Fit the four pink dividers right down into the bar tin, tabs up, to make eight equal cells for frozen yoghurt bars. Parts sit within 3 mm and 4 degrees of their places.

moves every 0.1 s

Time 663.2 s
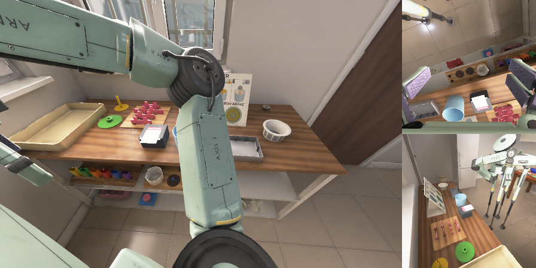C542 R418551284500600500408500539120e493526318

hold
B500501500
B500504499
B500508499
B500512498
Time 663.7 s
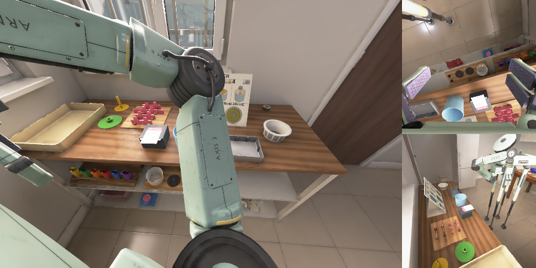C542 R418551284500600500408500539120e493526318

B500515498
B501519497
B501523496
B501526495
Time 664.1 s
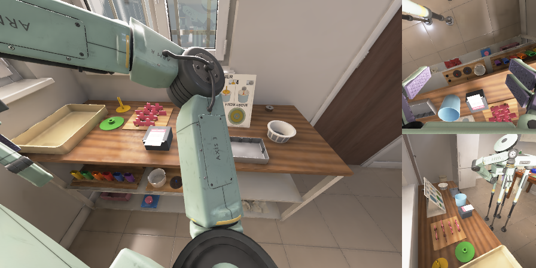C542 R418551284500600500408500539120e493526318

B500529495
B500532495
B501535495
B501537494
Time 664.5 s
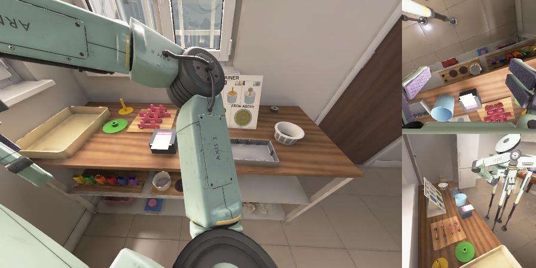C542 R418551284500600500408500539120e493526318

B501539494
B501541493
B501543493
B501543493
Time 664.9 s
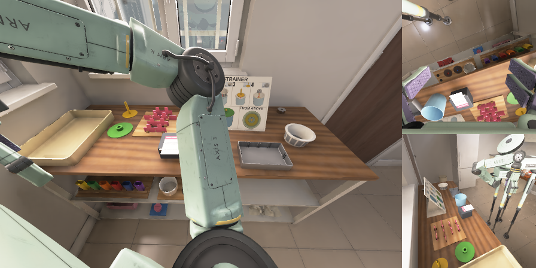C542 R418551284500600500408500539120e493526318

B501544493
B501546492
B501546493
B501546493
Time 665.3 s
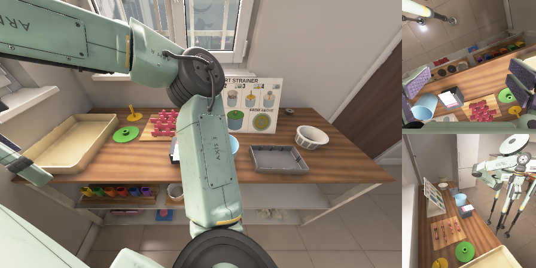C542 R418551284500600500408500539120e493526318

B502545493
B502545492
B501543493
B501542493
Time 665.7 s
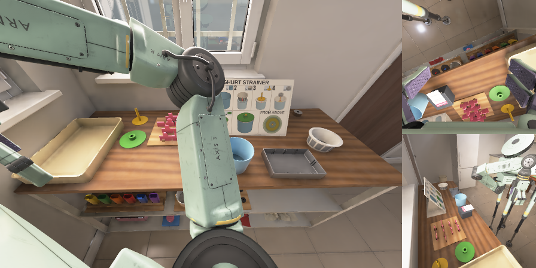C542 R418551284500600500408500539120e493526318

B501540494
B501537494
B501535494
B500534494
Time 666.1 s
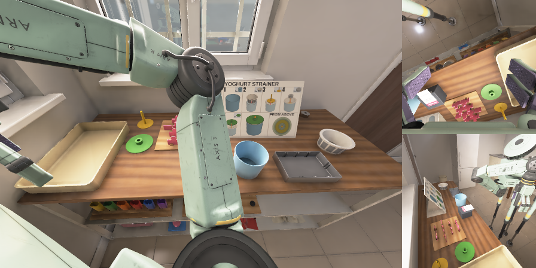C542 R418551284500600500408500539120e493526318

B500530495
B501526496
B501523496
B500521497
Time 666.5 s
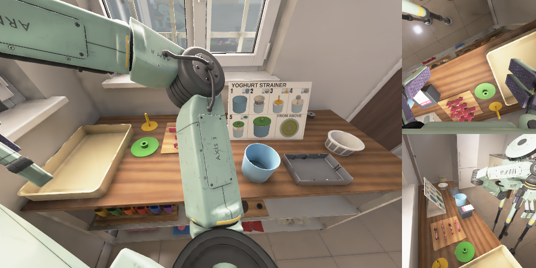C542 R418551284500600500408500539120e493526318

B500517498
B500513498
B501509498
B500505499
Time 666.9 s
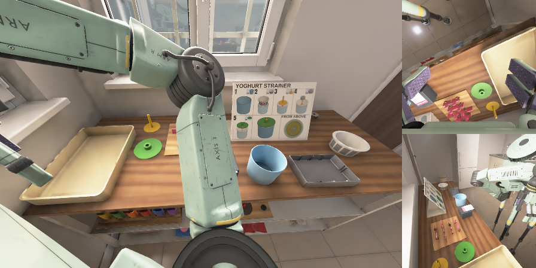C542 R418551284500600500408500539120e493526318

hold
hold
hold
hold
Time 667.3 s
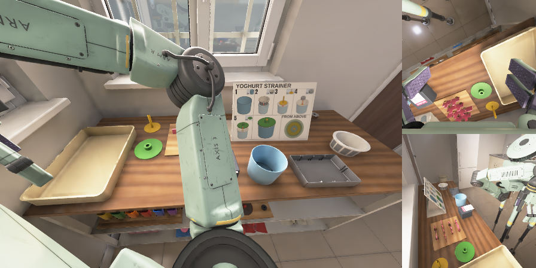C542 R418551284500600500408500539120e493526318

hold
R505502509500500500460
R510505519500501500460
R517508531500503500460
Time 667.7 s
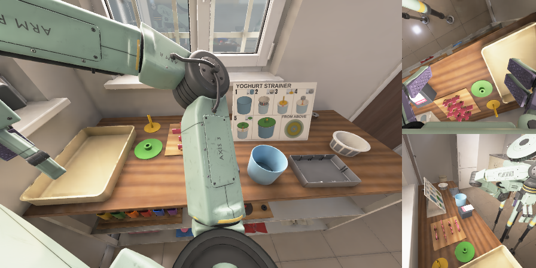C542 R420552287500600500408500539117e496528319

R521509540500504500460
R525511546500508500460
R527512551500511500460
R527512552500514500460
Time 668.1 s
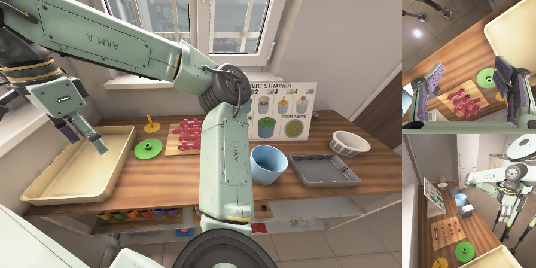C542 R431557309499600499414500551080e510535323

R527512552500516499460
R528513552501517499460
R528513551501516500460
R528512552501516500500e527506496
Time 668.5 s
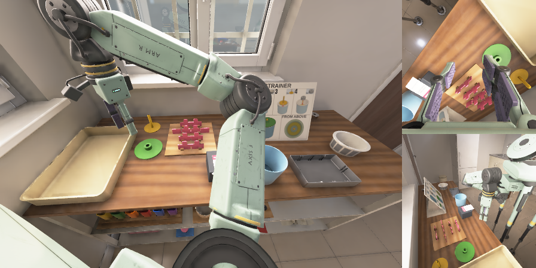C542 R443563331499600499429500570043e523541324

R527513552500516499500e525497491
R527512551501517499500e520497492
R528512552501517500500e516503496
R527513553501517500500
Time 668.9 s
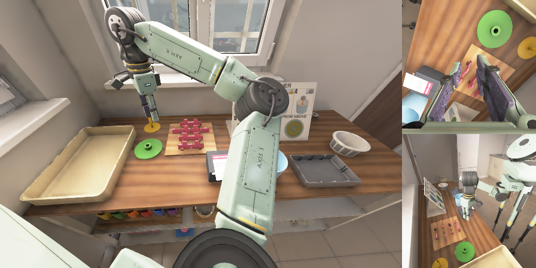C542 R455568353500600499448501586026e532541322

R526513552501516500500
R526515551501516500500
R526519549501516500500
R525526547501517500500
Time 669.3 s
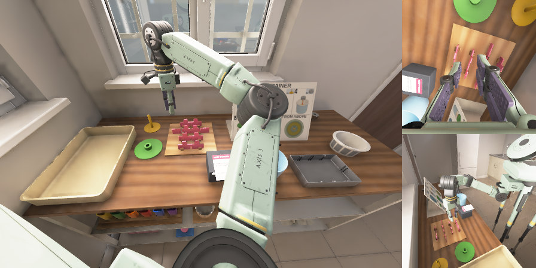C542 R465574372500600499468501595026e534545323

R522532543501516500500
R519539538501514500500
R515546532501512499500
R510549523501509499500
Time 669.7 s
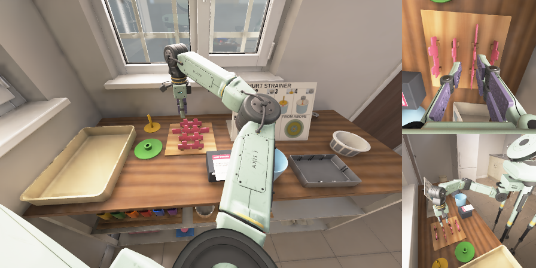C542 R474590389500600499488501599026e534553326

R505545514501506500500
R502536506
R500525502501501500500
R500513500
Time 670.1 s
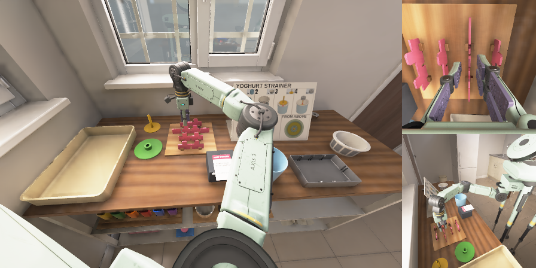C542 R476607392500600500494500600026e536560327

R499504500
hold
hold
R500506501
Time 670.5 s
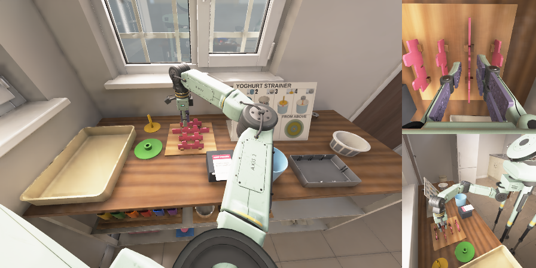C542 R476607392500600500494500600026e536561327

R500512501
R500517500
R500518500500500500488
R500515500
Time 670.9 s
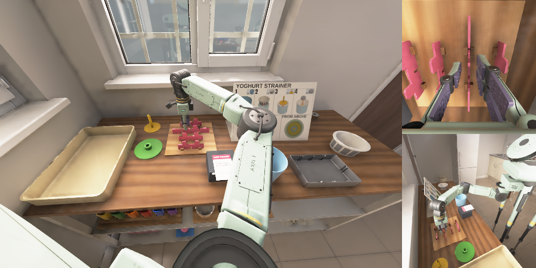C542 R476614393500600500494500600026e537564327

R500511500500500500474
R500506500
hold
hold
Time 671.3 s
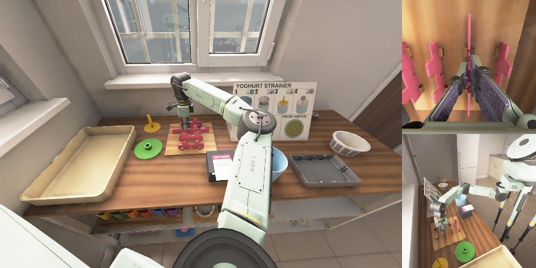C542 R476617393500600500494500600004e537565327

hold
hold
hold
hold
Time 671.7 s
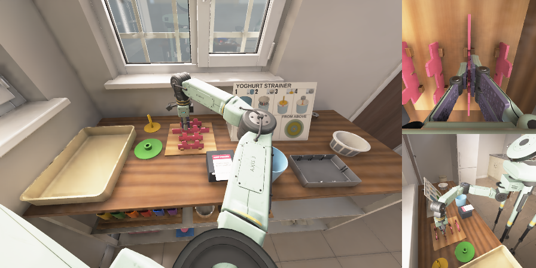C542 R476617393500600500494500600003e537565327

R500499500
R500493500
R500485500
R500473500
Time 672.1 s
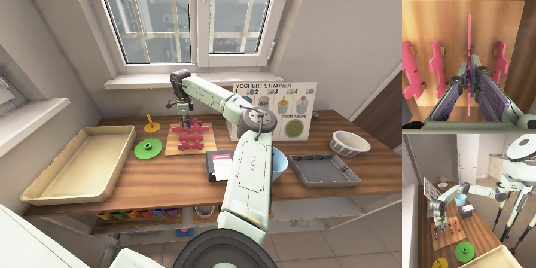C542 R476612393500600500494500600003e537564327

R501462499
R506451495
R514448490
R526454481
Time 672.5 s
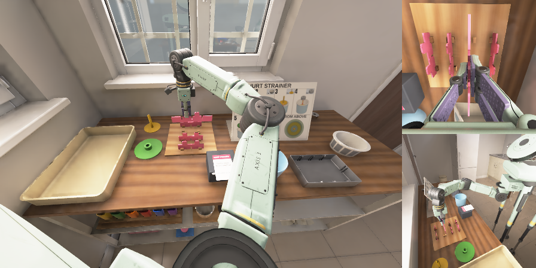C542 R480592390500600501494499600003e537554325

R536465474
R544479468
R547491465e547500469
R550498464e547501465
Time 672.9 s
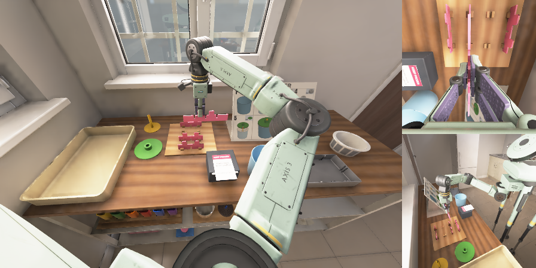C542 R496584378500600501494499600003e554550314

R551501464499501500500e545493457
R553501465e541494455
R553501467e537501456
R554501471
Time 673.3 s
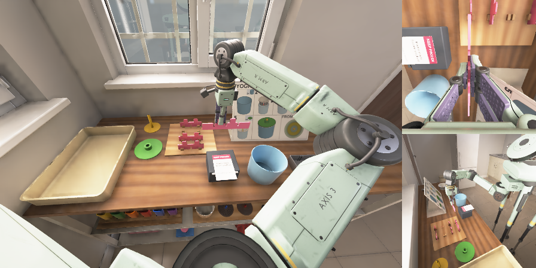C542 R520584362500600501495499600003e572549295

R556501472e528499454
R557501474e523493452
R558501476499501500500e519497456
R558501480
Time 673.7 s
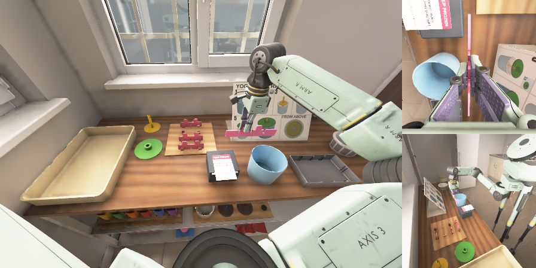C542 R544584351500600500496500600003e583548275

R558500482e513506465
R560500483e508494463
R559500484e505493466
R559500484
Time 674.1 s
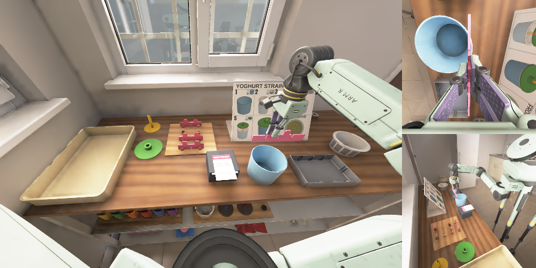C542 R570584344500600500496500600003e587548260

R560500484
R559500484500501499500
R558500484
R559500484e499493485
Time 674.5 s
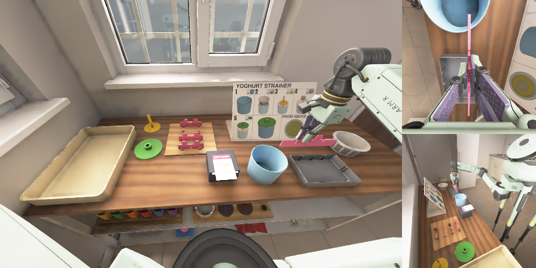C542 R595584337499600500497500600003e589551252

R558502484e498491488
R554512486e501501492
R547526488
R531539492
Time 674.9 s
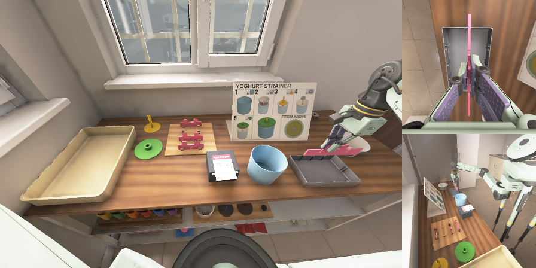C542 R616592331500600500497500600003e589552248

R517544496
R507540499
R502528501
R499514501
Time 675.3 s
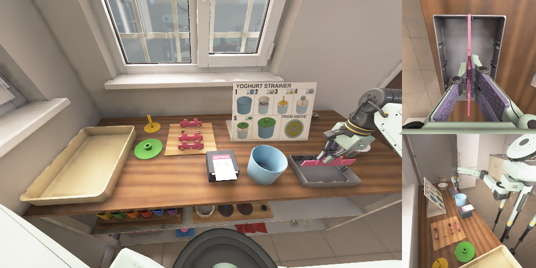C542 R619606330500600500497500600003e592560245

R499504500
hold
hold
R500502500500501500500
R500505500
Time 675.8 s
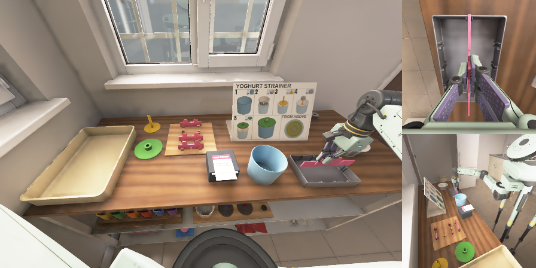C542 R619607330500600500497500600003e592560245

R500507500
R500508500
R500509500
R500510500
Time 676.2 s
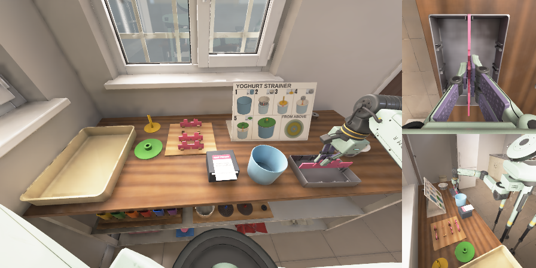C542 R619610330500600500497500600003e592562245

R500511500
R500512500
R500512500
R500512500
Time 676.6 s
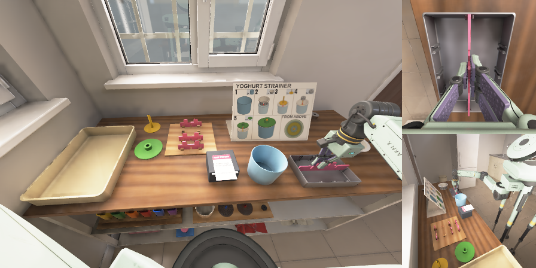C542 R619615330500600500497500600003e592564244

R500510500
R500507500
R500503500
hold
hold
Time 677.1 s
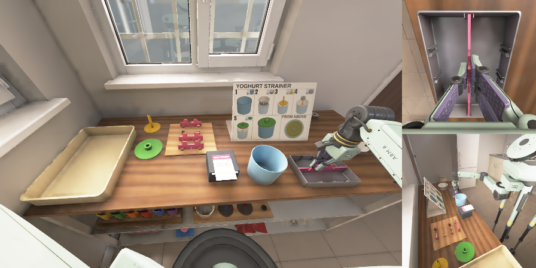C542 R619618330500600500497500600003e593566244

R500501500500500500510
R500501500500500500508
hold
hold
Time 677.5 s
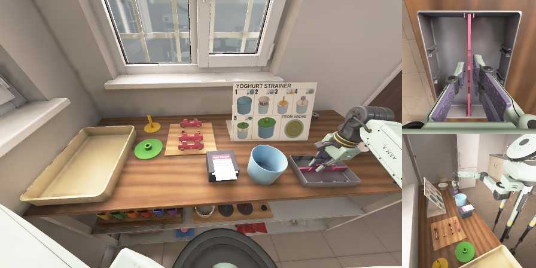C542 R619619330500600500497500600014e593566244

R500494500500500500512
R500483500
R499469500
R497457501
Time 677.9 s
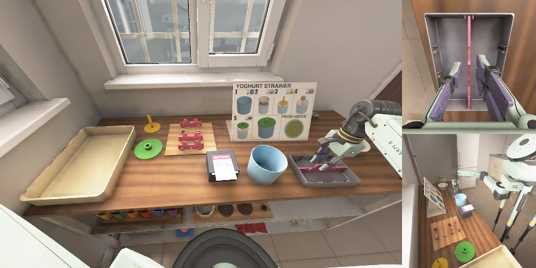C542 R619612330500600500498500600026e592563245

R489450503
R478448505
R464457508
R451473511
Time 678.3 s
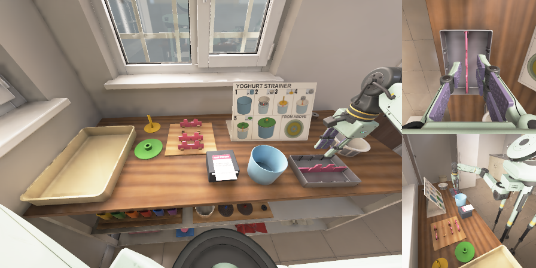C542 R610591332501600501498499600026e590552247

R442488514
R439496514500499501500
R438500514
R439501514
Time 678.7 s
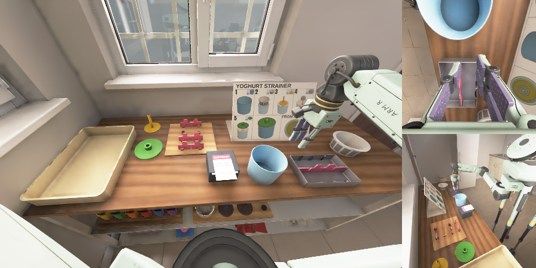C542 R585588338501600501497499600026e588548250

R438501514
R438500514
R439500514500499501500
R439500514
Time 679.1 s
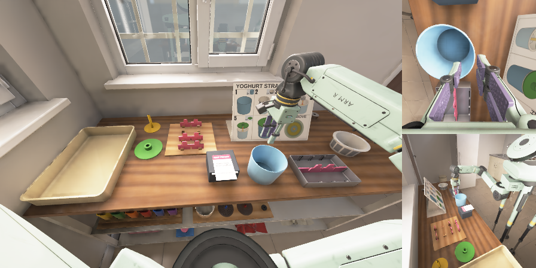C542 R562588343501600500497500600026e586545259

R439500514
R438500514
R439501514e487501540
R438501514500499500500e484503544
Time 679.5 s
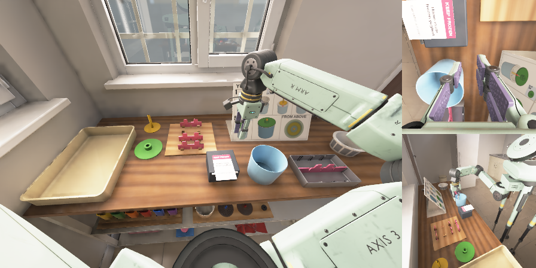C542 R533588350501600500496500600026e580542274

R439501514
R439499514e476499543
R439500514500500501500e474507546
R440502514e470505544
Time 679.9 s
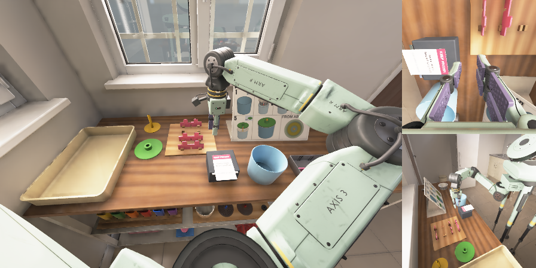C542 R507588356501600500495500600026e570542293

R439507514
R440513513
R450524511
R463535508
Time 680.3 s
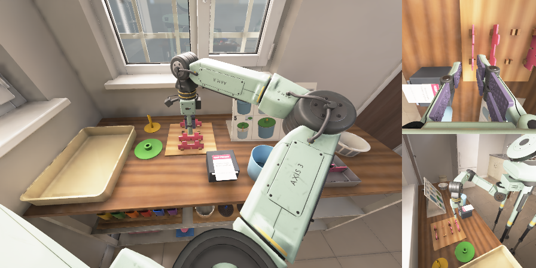C542 R483594361501600500495501600026e556543309

R478538505
R490532503501499501500
R497521501
R500509500
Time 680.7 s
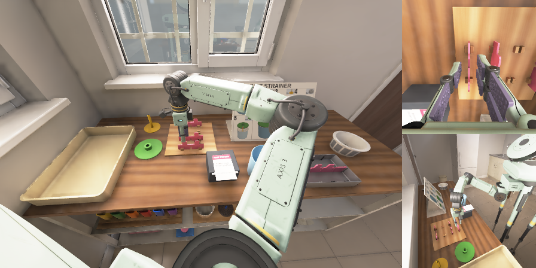C542 R476607362500600500494500600026e553548314

hold
hold
hold
hold
R500506500
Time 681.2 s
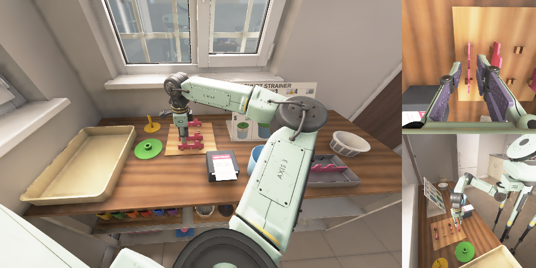C542 R476607363500600500494500600026e553549314

R500512500
R500517500
R500518500500500500488
R500516500
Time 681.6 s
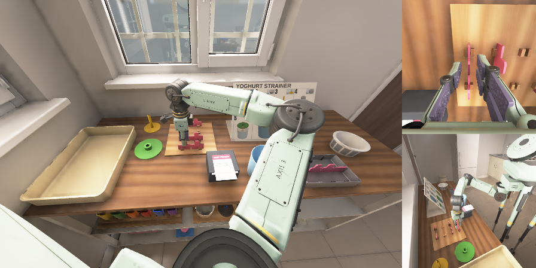C542 R476613363500600500494500600025e553552315

R500512500500500500474
R500506500
hold
hold
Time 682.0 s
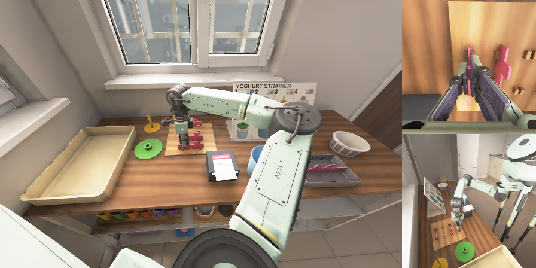C542 R476617362500600500494500600004e554553315

hold
hold
hold
hold
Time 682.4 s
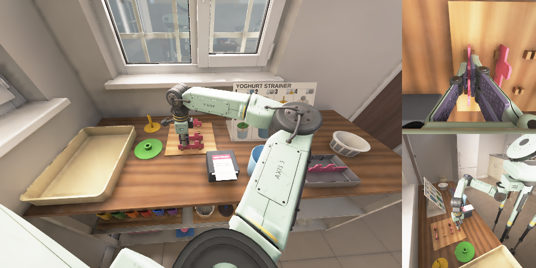C542 R476617362500600500494500600003e554553315

R500499500
R500493500
R500485500
R500473500
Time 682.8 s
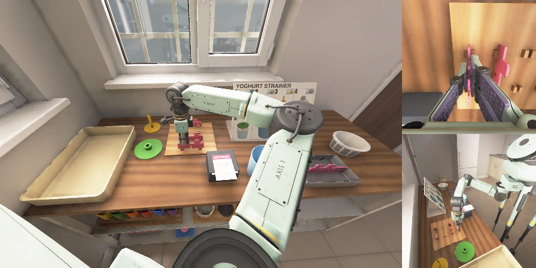C542 R476615362500600500494500600003e554552315

R502462500
R508452499499502500500
R517446498499504500500
R532454495500507500500
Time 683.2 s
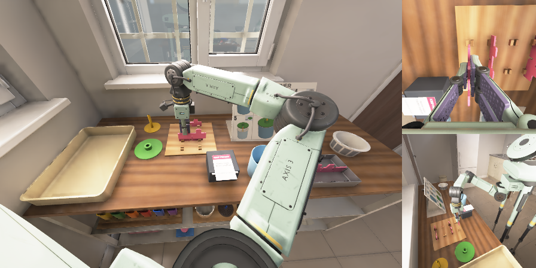C542 R480595362500600500497500600003e554544311

R545465493500510499500
R554481492499513499500
R559491492499516500500
R561498491500518500500
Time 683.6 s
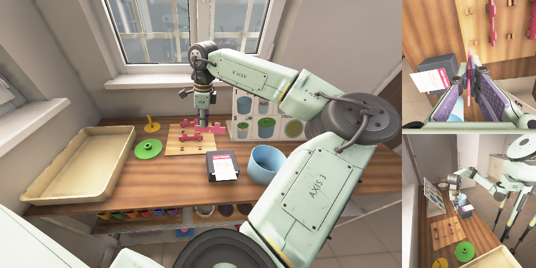C542 R502584359500600500516500599003e566540297

R561500491500519499500
R561500491499519499500
R562500491499519500500
R562500491500520500500
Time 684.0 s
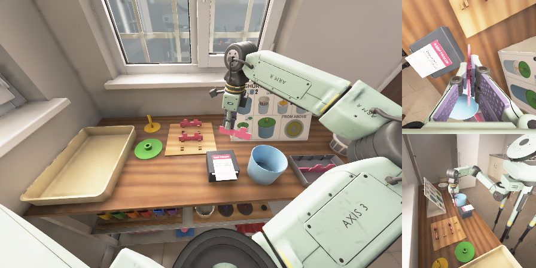C542 R527584355499600500542500591003e577541281

R561500491500520499500
R561500491500519499500
R561501491500519499500
R560501491500519499500
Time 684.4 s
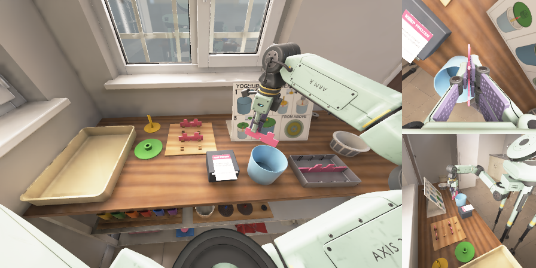C542 R553584351500600500566500575003e583542268

R561500491500519500500
R562499491500519500500
R561500491500519499500
R561500491500519499500
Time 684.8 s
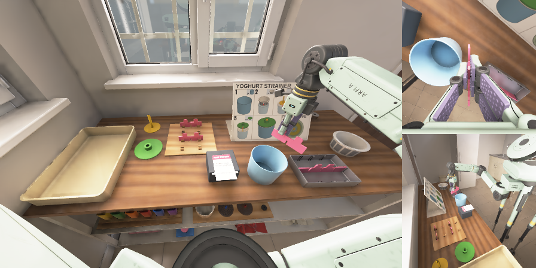C542 R580584347499600500584500554003e585544259

R561500491500519499500
R561500491500519499500
R559500492500519499500
R560500492500518499500
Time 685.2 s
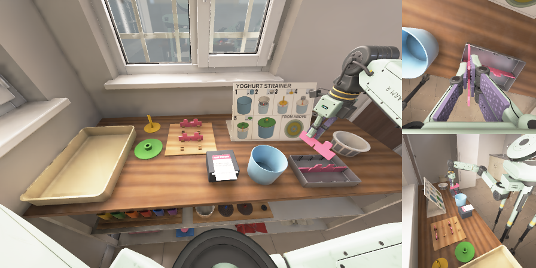C542 R605584343499600500596501528003e586545258

R561501492500517499500
R558507492500514499500
R555514493500510499500
R544528495500507499500
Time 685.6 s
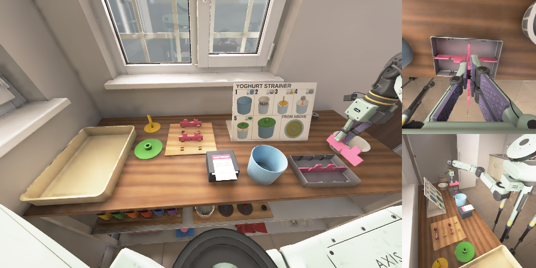C542 R631587339499600500600501507003e586549264

R528537497500504499500
R514535500
R506527500
R500514501
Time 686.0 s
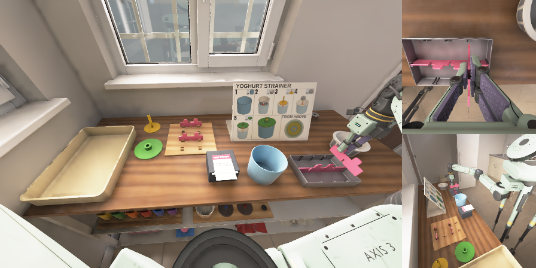C542 R639601338500600500600501503003e588556265

hold
hold
hold
R500505500
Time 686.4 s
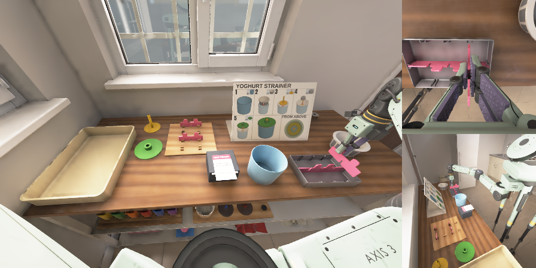C542 R639602338500600500600500503003e588556265

R500511501
R500515501
R500514500
R500512500
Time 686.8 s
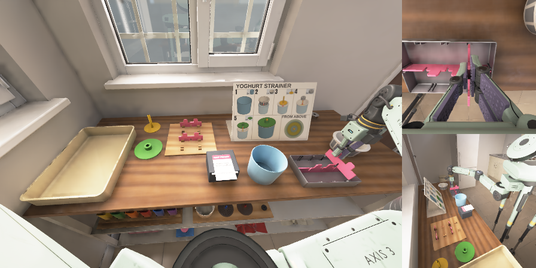C542 R638608338500600500600500503003e589559264

R500510500
R500509500
R500509500
R500510500
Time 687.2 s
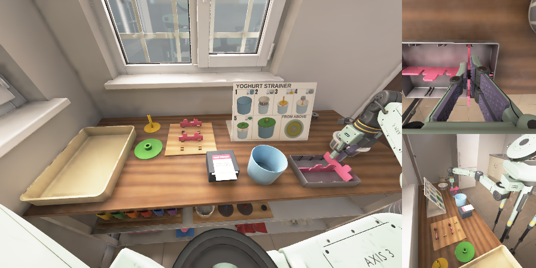C542 R639612339500600500600500503003e590560263

R500512500
R500512500
R500511500
R500509500
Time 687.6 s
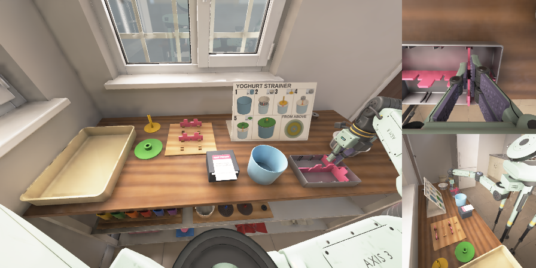C542 R639616339500600500600500503003e590563262

R500507500
R500504500
hold
hold
R500501500500500500510
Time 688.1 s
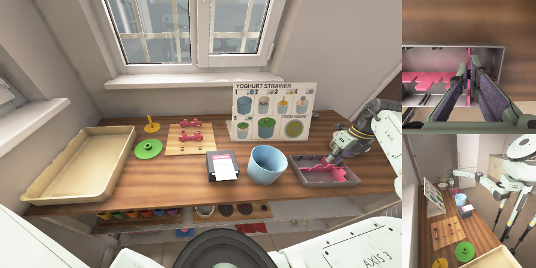C542 R639618339500600500600500503003e591564262

R500501500500500500508
hold
hold
R500494500500500500512
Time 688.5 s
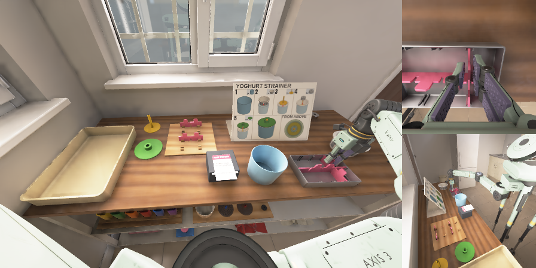C542 R639619339500600500600500503014e591564262

R500484500
R499470500
R497458501
R490451503500498500500
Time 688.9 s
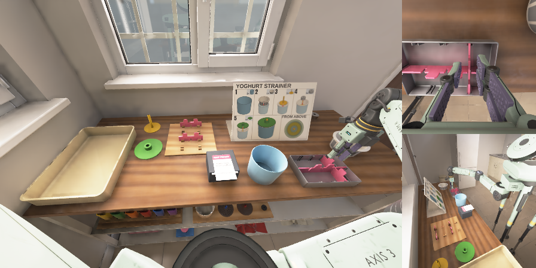C542 R638607339500600500600500503026e589558264

R480448505500495500500
R466457508500492500500
R454471511500489500500
R446486513499486500500
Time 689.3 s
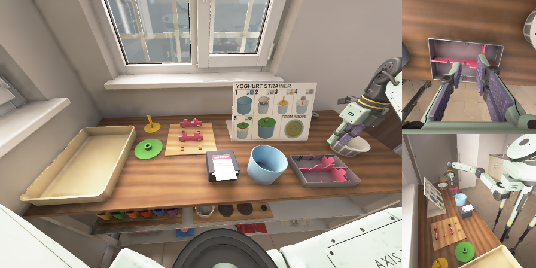C542 R625589342500600500599500514026e587549262

R442495514499484500500
R440500514500483501500
R440501514500482501500
R441500514500482501500
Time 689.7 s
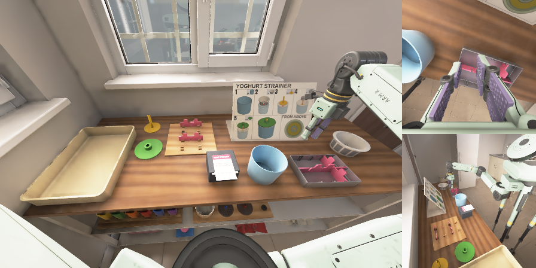C542 R600588348501600500593499538026e586546261

R439500515500481501500
R440500514500481501500
R440501514500481501500
R441501514500482501500
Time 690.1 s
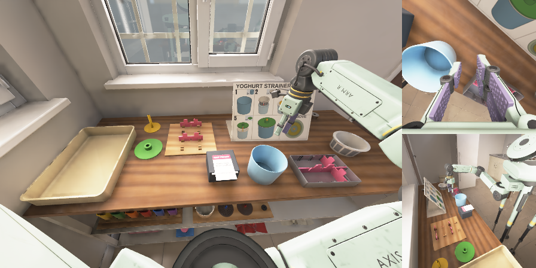C542 R574588354501600500578499562026e584545266

R441500515500482501500
R442500515500482501500
R440500515500482501500
R440500514500482500500
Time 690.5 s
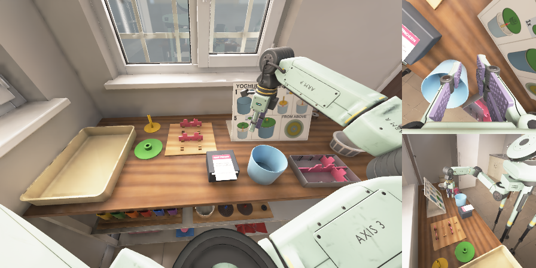C542 R549588360500600500559500581026e580544277

R441500514500482500500
R440500514500481501500
R441501514500481501500
R441500514500482501500
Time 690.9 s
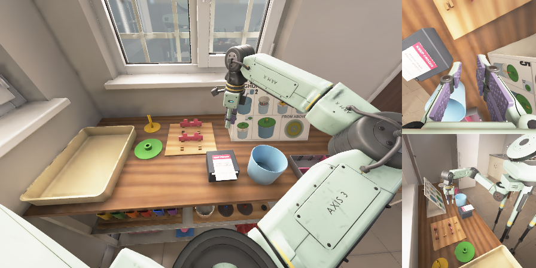C542 R524588366500600500535500594026e572544292

R441500514500482500500
R442501514500483500500
R441502514501483501500
R441507514501485501500
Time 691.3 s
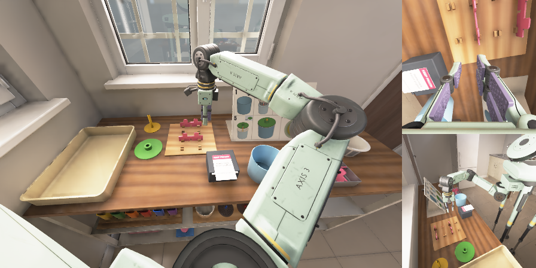C542 R499588372500600500510500600026e559544307

R444515514500488500500
R451525512500491500500
R464535508501494501500
R479536505501497501500
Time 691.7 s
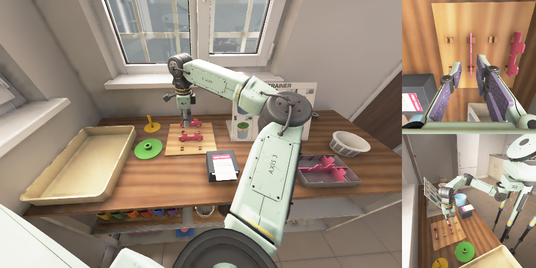C542 R478598377501600500495500600026e546549319

R492530502
R498520501
hold
hold
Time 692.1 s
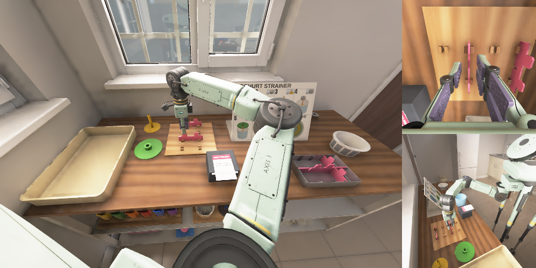C542 R476607378500600500495500600026e545553321

hold
R500500500
R500503500
R500509499
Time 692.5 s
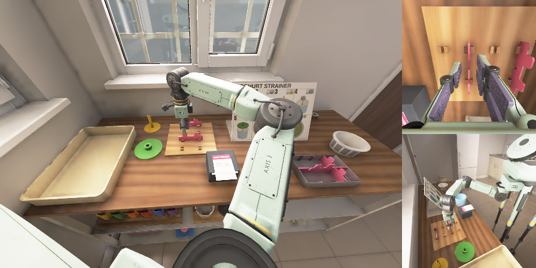C542 R476608378500600500495500600026e545553321

R500515499
R500518500
R500517501500499500488
R500514500
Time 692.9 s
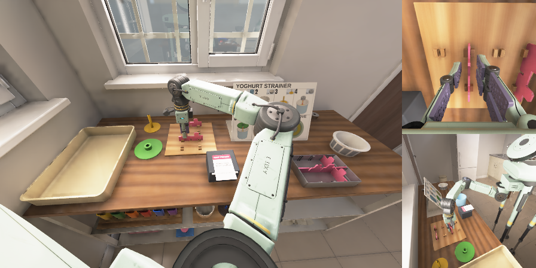C542 R476615378500600500494500600024e546556321

R500509500500500500474
R500504500
hold
hold
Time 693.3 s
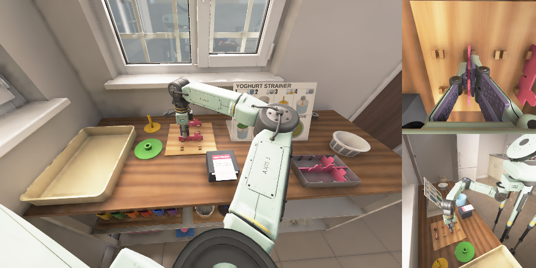C542 R476617377500600500494500600004e546558321

hold
hold
hold
hold
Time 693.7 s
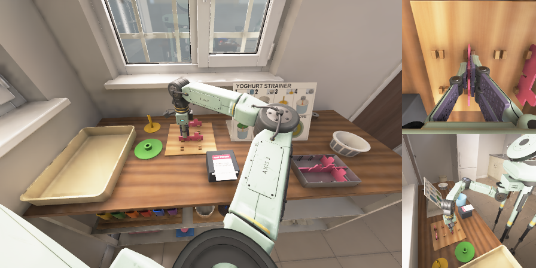C542 R476617377500600500494500600003e546558321

R500496500
R500489500
R500478500
R500466500
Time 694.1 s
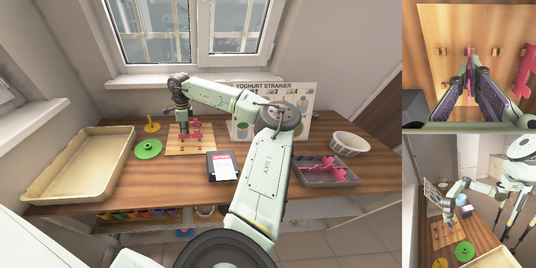C542 R476610377500600500494500600003e546555321

R505455499500501500500
R512447497500503500500
R526449493500506500500
R540459489500510500500
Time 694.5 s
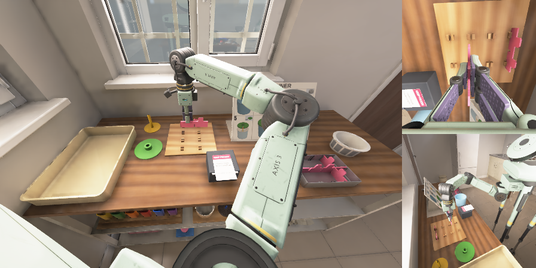C542 R483589375500600501501499600003e548546316

R551475487499514500500
R558488485499517500500
R560496485499519499500
R561499484499520499500
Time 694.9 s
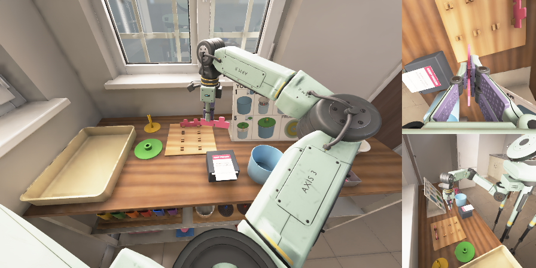C542 R508584369500600500526500597003e562542303

R562501484500521500500e531496460
R561501484500521500500
R562500484499521500500
R559500484499520499500
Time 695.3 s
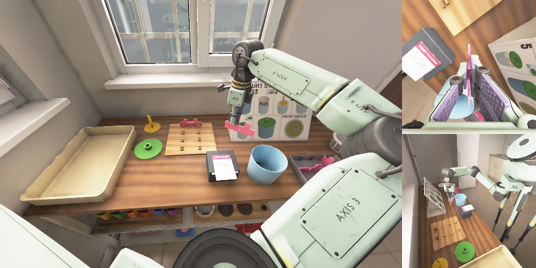C542 R534584362499600500554500584003e574541286

R560500484500520499500
R561500484500520499500
R561500484500521500500
R560500485500521500500
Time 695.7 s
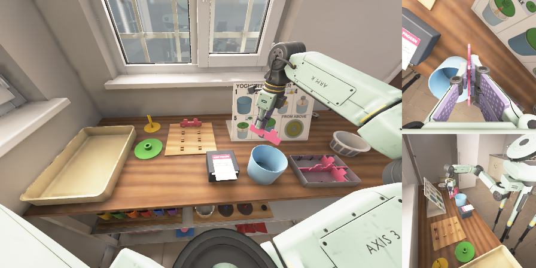C542 R559584355500600500577500564003e581542271

R562500484500521500500
R561500484499520499500
R559500485499520499500
R560500485500520499500
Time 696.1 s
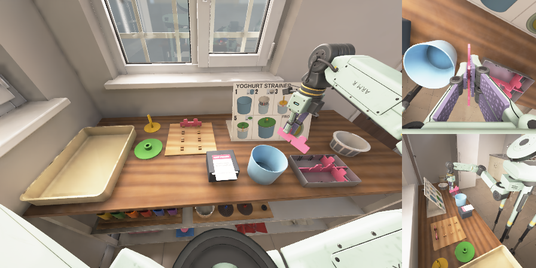C542 R582584349500600500591501542003e584542261

R561500484500520499500
R560500484500519499500
R560503485500517499500
R558509485500514499500
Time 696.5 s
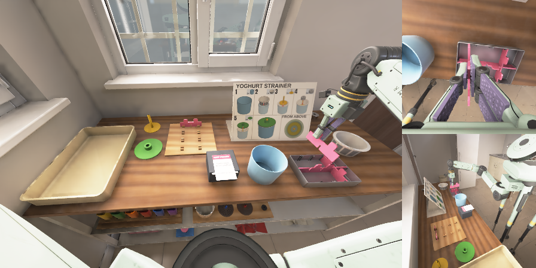C542 R608585343499600500599501515003e586544258

R552520487500511499500
R537533491500507499500
R521538495500503499500
R509533498
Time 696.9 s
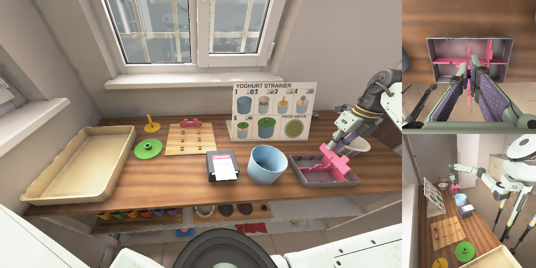C542 R625598338500600500600500503003e588551257

R502521500
hold
hold
hold
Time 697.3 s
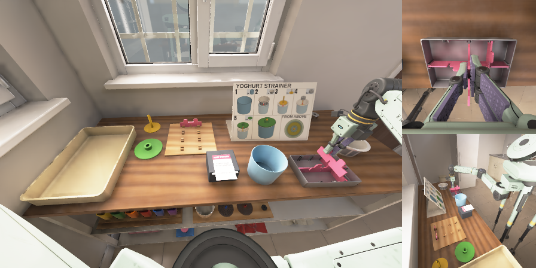C542 R626602338500600500600500503003e589553256

hold
R500506501
R500512501
R500514500
R500513500
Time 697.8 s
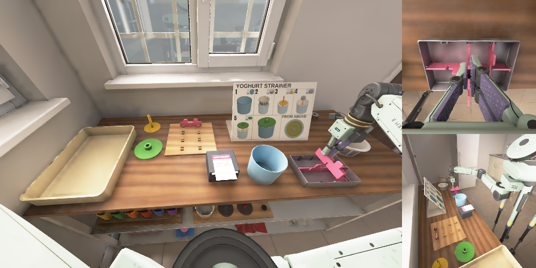C542 R625606338500600500600500503003e590555256

R500511500
R500510500
R500510500
R500510500
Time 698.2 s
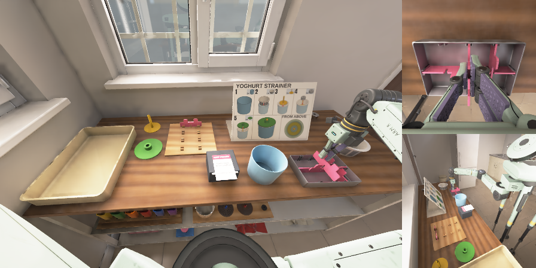C542 R625610338500600500600500503003e590557255

R500511500
R500512500
R500512500
R500511500
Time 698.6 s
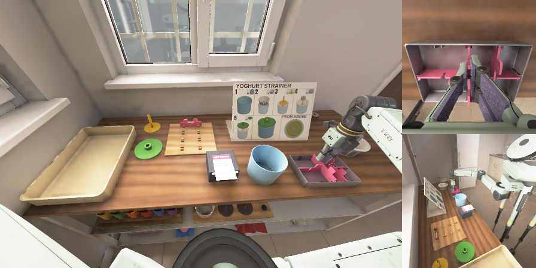C542 R625615338500600500600500503003e591560255

R500509500
R500507500
hold
R500501500
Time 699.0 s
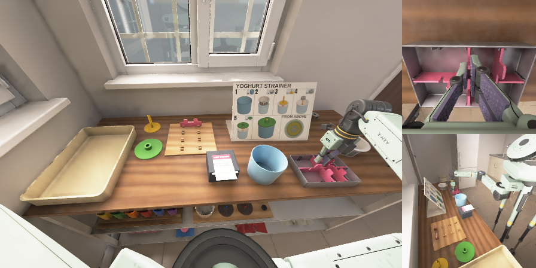C542 R626618338500600500600500503003e591561255

hold
hold
R500501500500500500510
R500501500500500500508
hold
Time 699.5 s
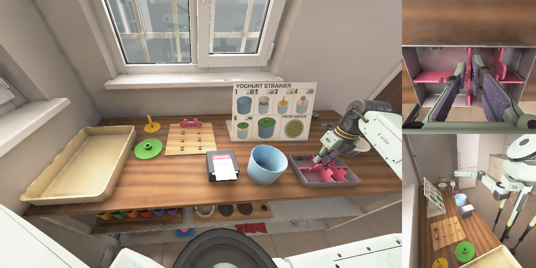C542 R625618338500600500600500503014e591561255

hold
R500494500500500500512
R500483500
R499470500
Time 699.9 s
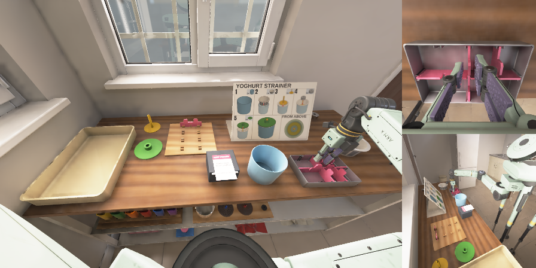C542 R626615338500600500600500503020e591560255

R497457501
R489450503500498500500
R479449505500495500500
R465457509500492500500
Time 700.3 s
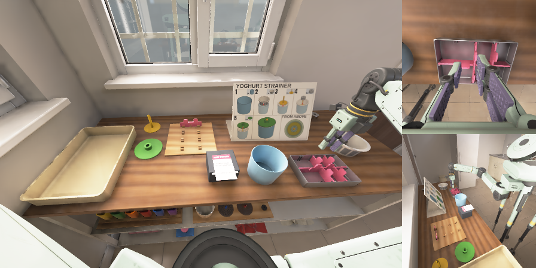C542 R619593340500600500600499508026e588550256

R452471512500489501500
R445486514499486501500
R441495515499484500500
R439500516500482500500
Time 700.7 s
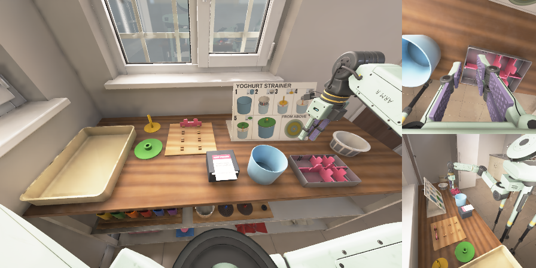C542 R596588346501600500596499528026e586545257

R439501515500481501500
R439500515500481501500
R440500515500482501500
R440500516500482501500
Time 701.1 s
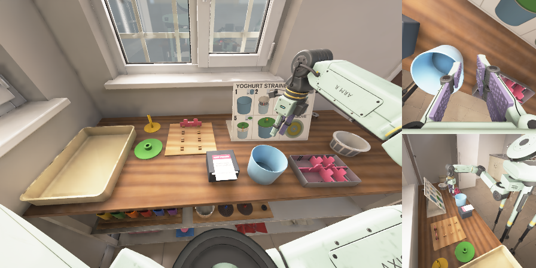C542 R570588352501600500585500553026e584544263

R441501515500482501500
R439500516500481501500
R441500517500482500500
R441500519500482500500
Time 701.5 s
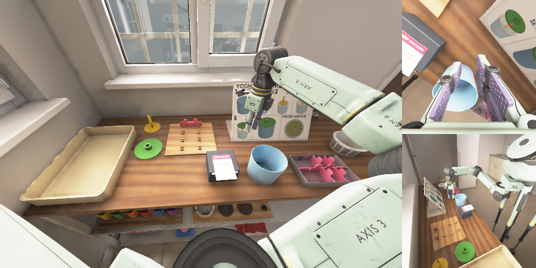C542 R544588359501600500567500574026e580543276

R443500521500482501500
R445500524500482501500
R444500528500481501500
R446500531501482500500
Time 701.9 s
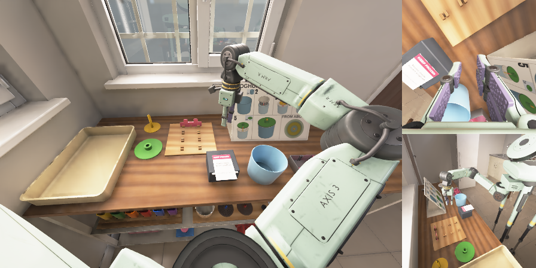C542 R521588370500600499544501590026e571543293

R448500533501482500500
R450500536500482500500
R451501539500481501500
R452501540501482501500
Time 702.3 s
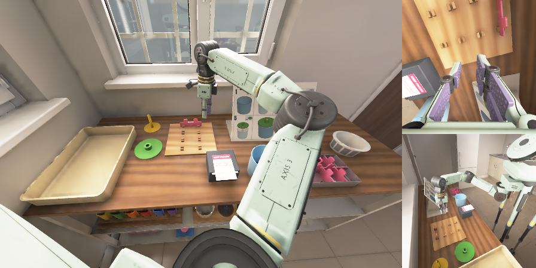C542 R502588383500600499522501598026e553545312

R454502540501483500500
R456507540501485500500
R457515539502488500500
R462525534502491500500
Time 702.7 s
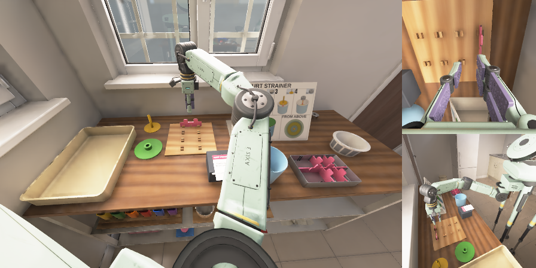C542 R480592402500600499498501600026e530549326

R473535525501495500500
R485537516501497500500
R494532508
R499521503
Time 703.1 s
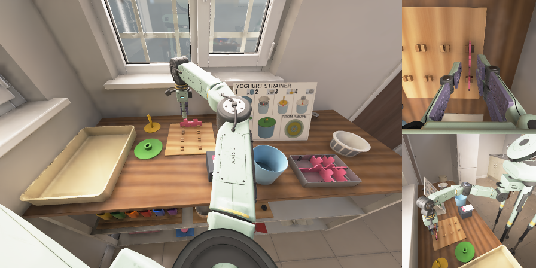C542 R474606407500600499494501600026e520557331

hold
hold
hold
R500500500
R500503501
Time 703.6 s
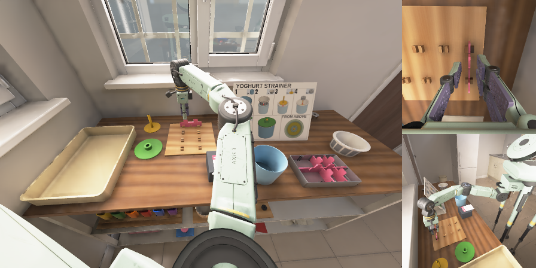C542 R474607407500600500494500600026e521558331

R500509501
R500515500
R500519500
R500518500500500500488
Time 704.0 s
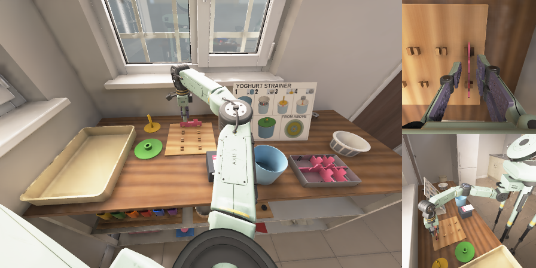C542 R474612408500600500494500600026e522561332

R500514500
R500508500500500500474
hold
hold
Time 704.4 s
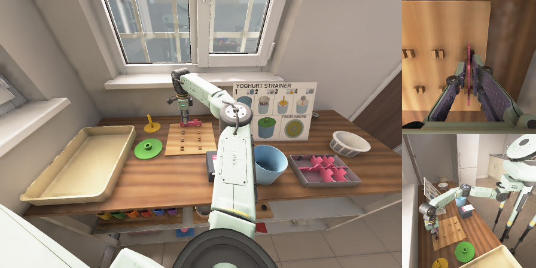C542 R474616408500600500494500600007e522562332

hold
hold
hold
hold
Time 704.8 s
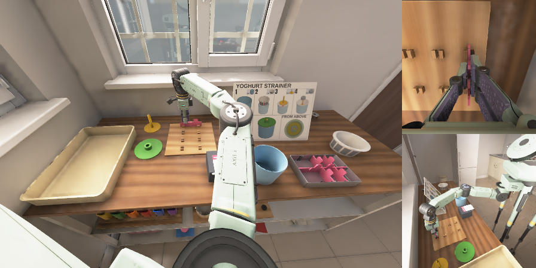C542 R474616408500600500494500600003e522562332

hold
R500497500
R500491500
R500480500
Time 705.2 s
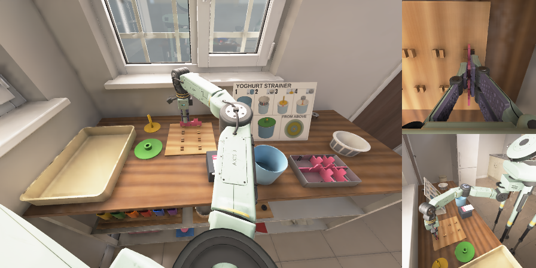C542 R474616408500600500494500600003e522562332

R500468500
R503457497500501500500
R507449493500502500500
R517450486500505500500
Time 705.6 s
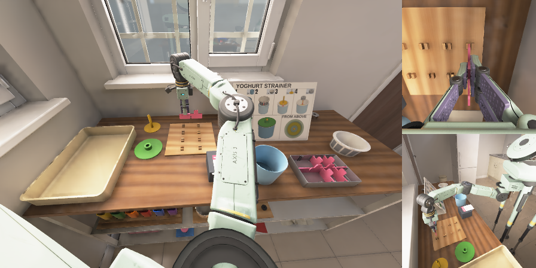C542 R475598406500600500496500600003e521554330

R527457477500508500500
R537471469500511500500
R543484464499515500500
R544494462498517500500
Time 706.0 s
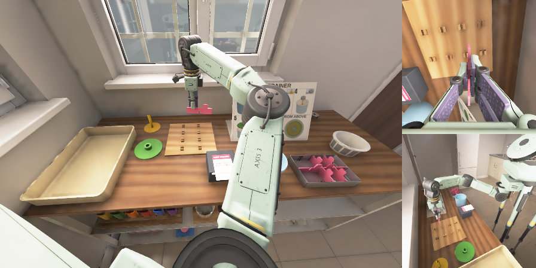C542 R489584394500600501511499599003e538545321

R545499461499519500500
R547500461499520500500
R547501462499520501500
R548501464499519501500e539493459
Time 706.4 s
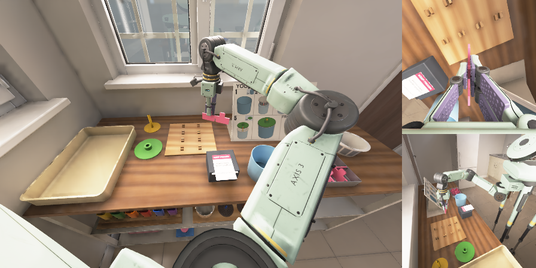C542 R506584380500600501535499594003e560542305

R550501466499519500500e535493457
R552500468499520500500e531495456
R553501471499520500500
R553501474499519500500
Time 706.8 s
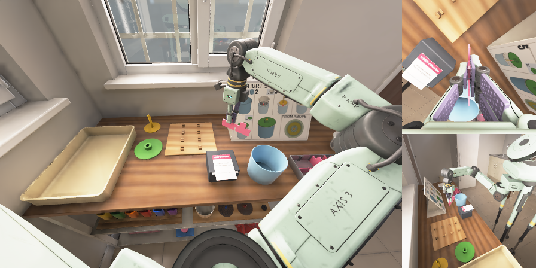C542 R528584366500600501560499580003e573540286

R555501476499520500500
R556500479499520500500
R557500481499519500500
R558500482500519500500
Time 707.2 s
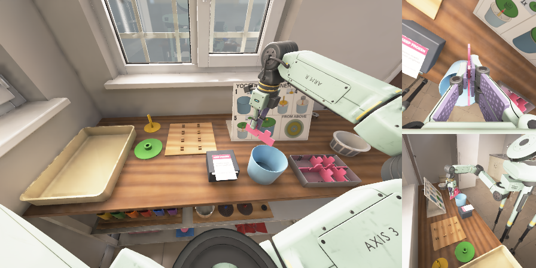C542 R554584355500600500583500556003e581540270

R558501483500519499500
R558500483500520499500
R557500483500519500500
R557500484500518500500
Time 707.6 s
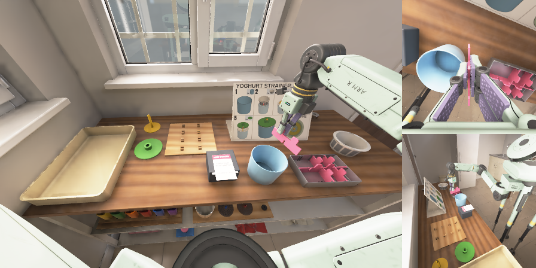C542 R579584347499600500595500531003e584541259

R558500484499518499500
R555504484499515499500
R555511484500512499500
R547523486500509499500
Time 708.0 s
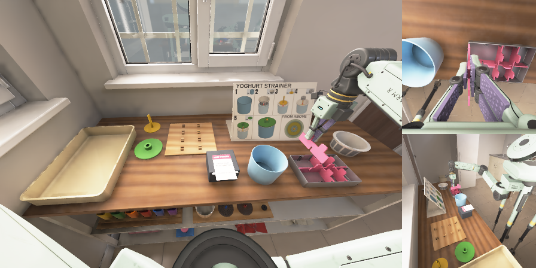C542 R603586340499600500600501508003e586544254

R532533491500505499500
R518536495500503499500
R508531498
R501519500
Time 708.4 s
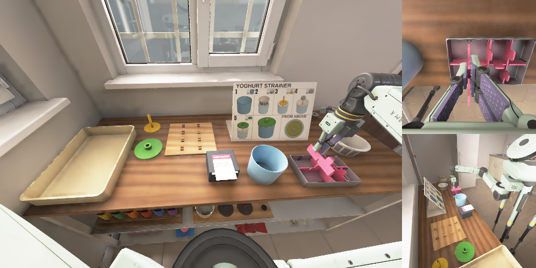C542 R612600338500600500600500503003e589550251

R499508500
hold
hold
hold
R500505500
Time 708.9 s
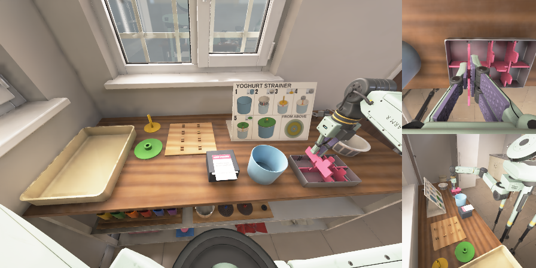C542 R612602338500600500600500503003e589551251

R500511500
R501514500
R500513500
R500512500
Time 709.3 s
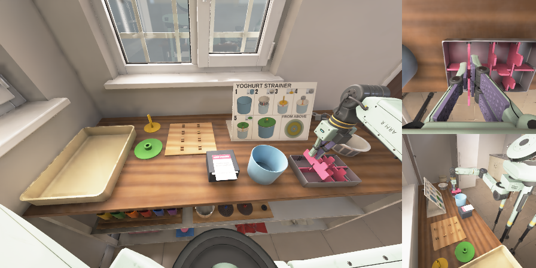C542 R612607338500600500600500503003e590554251

R500511500
R500510500
R500509500
R500510500
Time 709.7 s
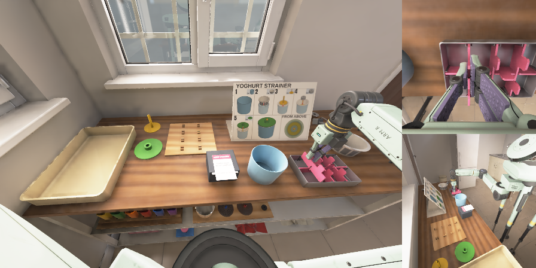C542 R612611338500600500600500503003e590556250

R500511500
R500512500
R500512500
R500510500
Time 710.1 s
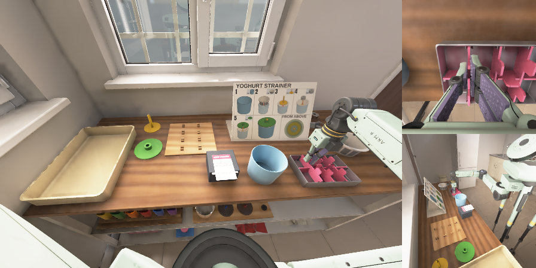C542 R612616338500600500600500503003e591558250

R501507500
hold
R500501500
hold
hold
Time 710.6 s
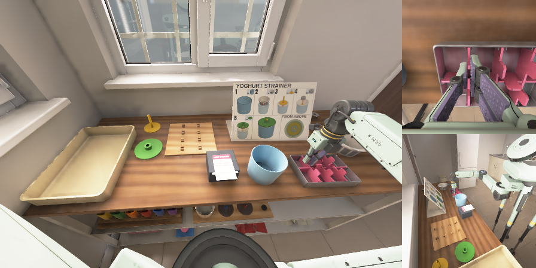C542 R612618338500600500600500503003e591559250

R500501500501500500510
R500501500501500500508
hold
hold
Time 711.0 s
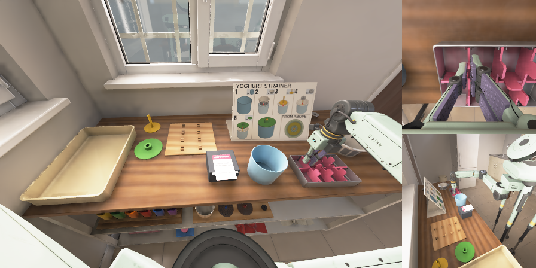C542 R612618338500600500600500503008e591559250

hold
hold
R500494500500500500526
R500484500
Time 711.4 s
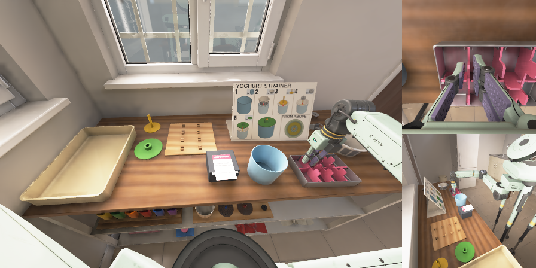C542 R612617338500600500600500503016e591559249

R498470499
R495458496
R490455491
R483458485
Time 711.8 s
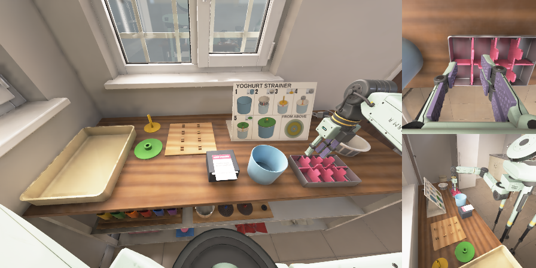C542 R609600335501600501600499503040e589551248

R480467483
R482476485
R488486490
hold
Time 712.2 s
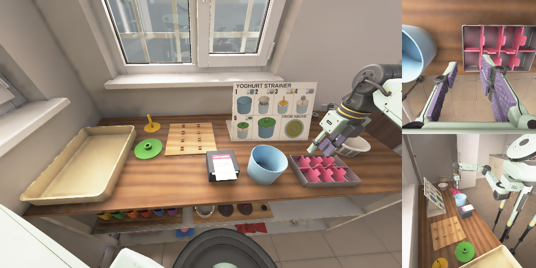C542 R603590329501600501600499503040e587545242

hold
hold
hold
hold
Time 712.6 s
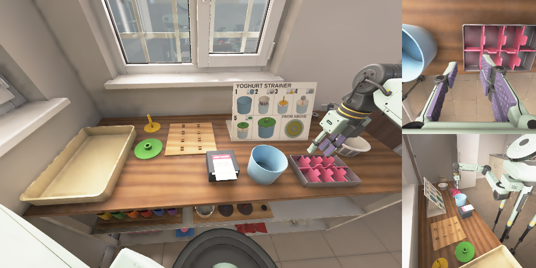C542 R603591330500600500600500503040e587545242

hold
hold
hold
hold
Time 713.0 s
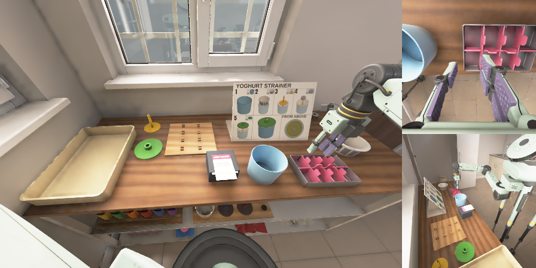C542 R603591330500600500600500503040e587545242

hold
hold
hold
hold
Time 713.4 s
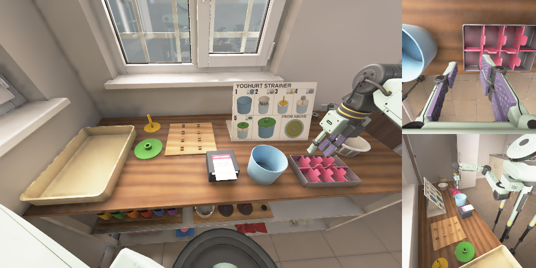C542 R603591330500600500600500503040e587545242

done
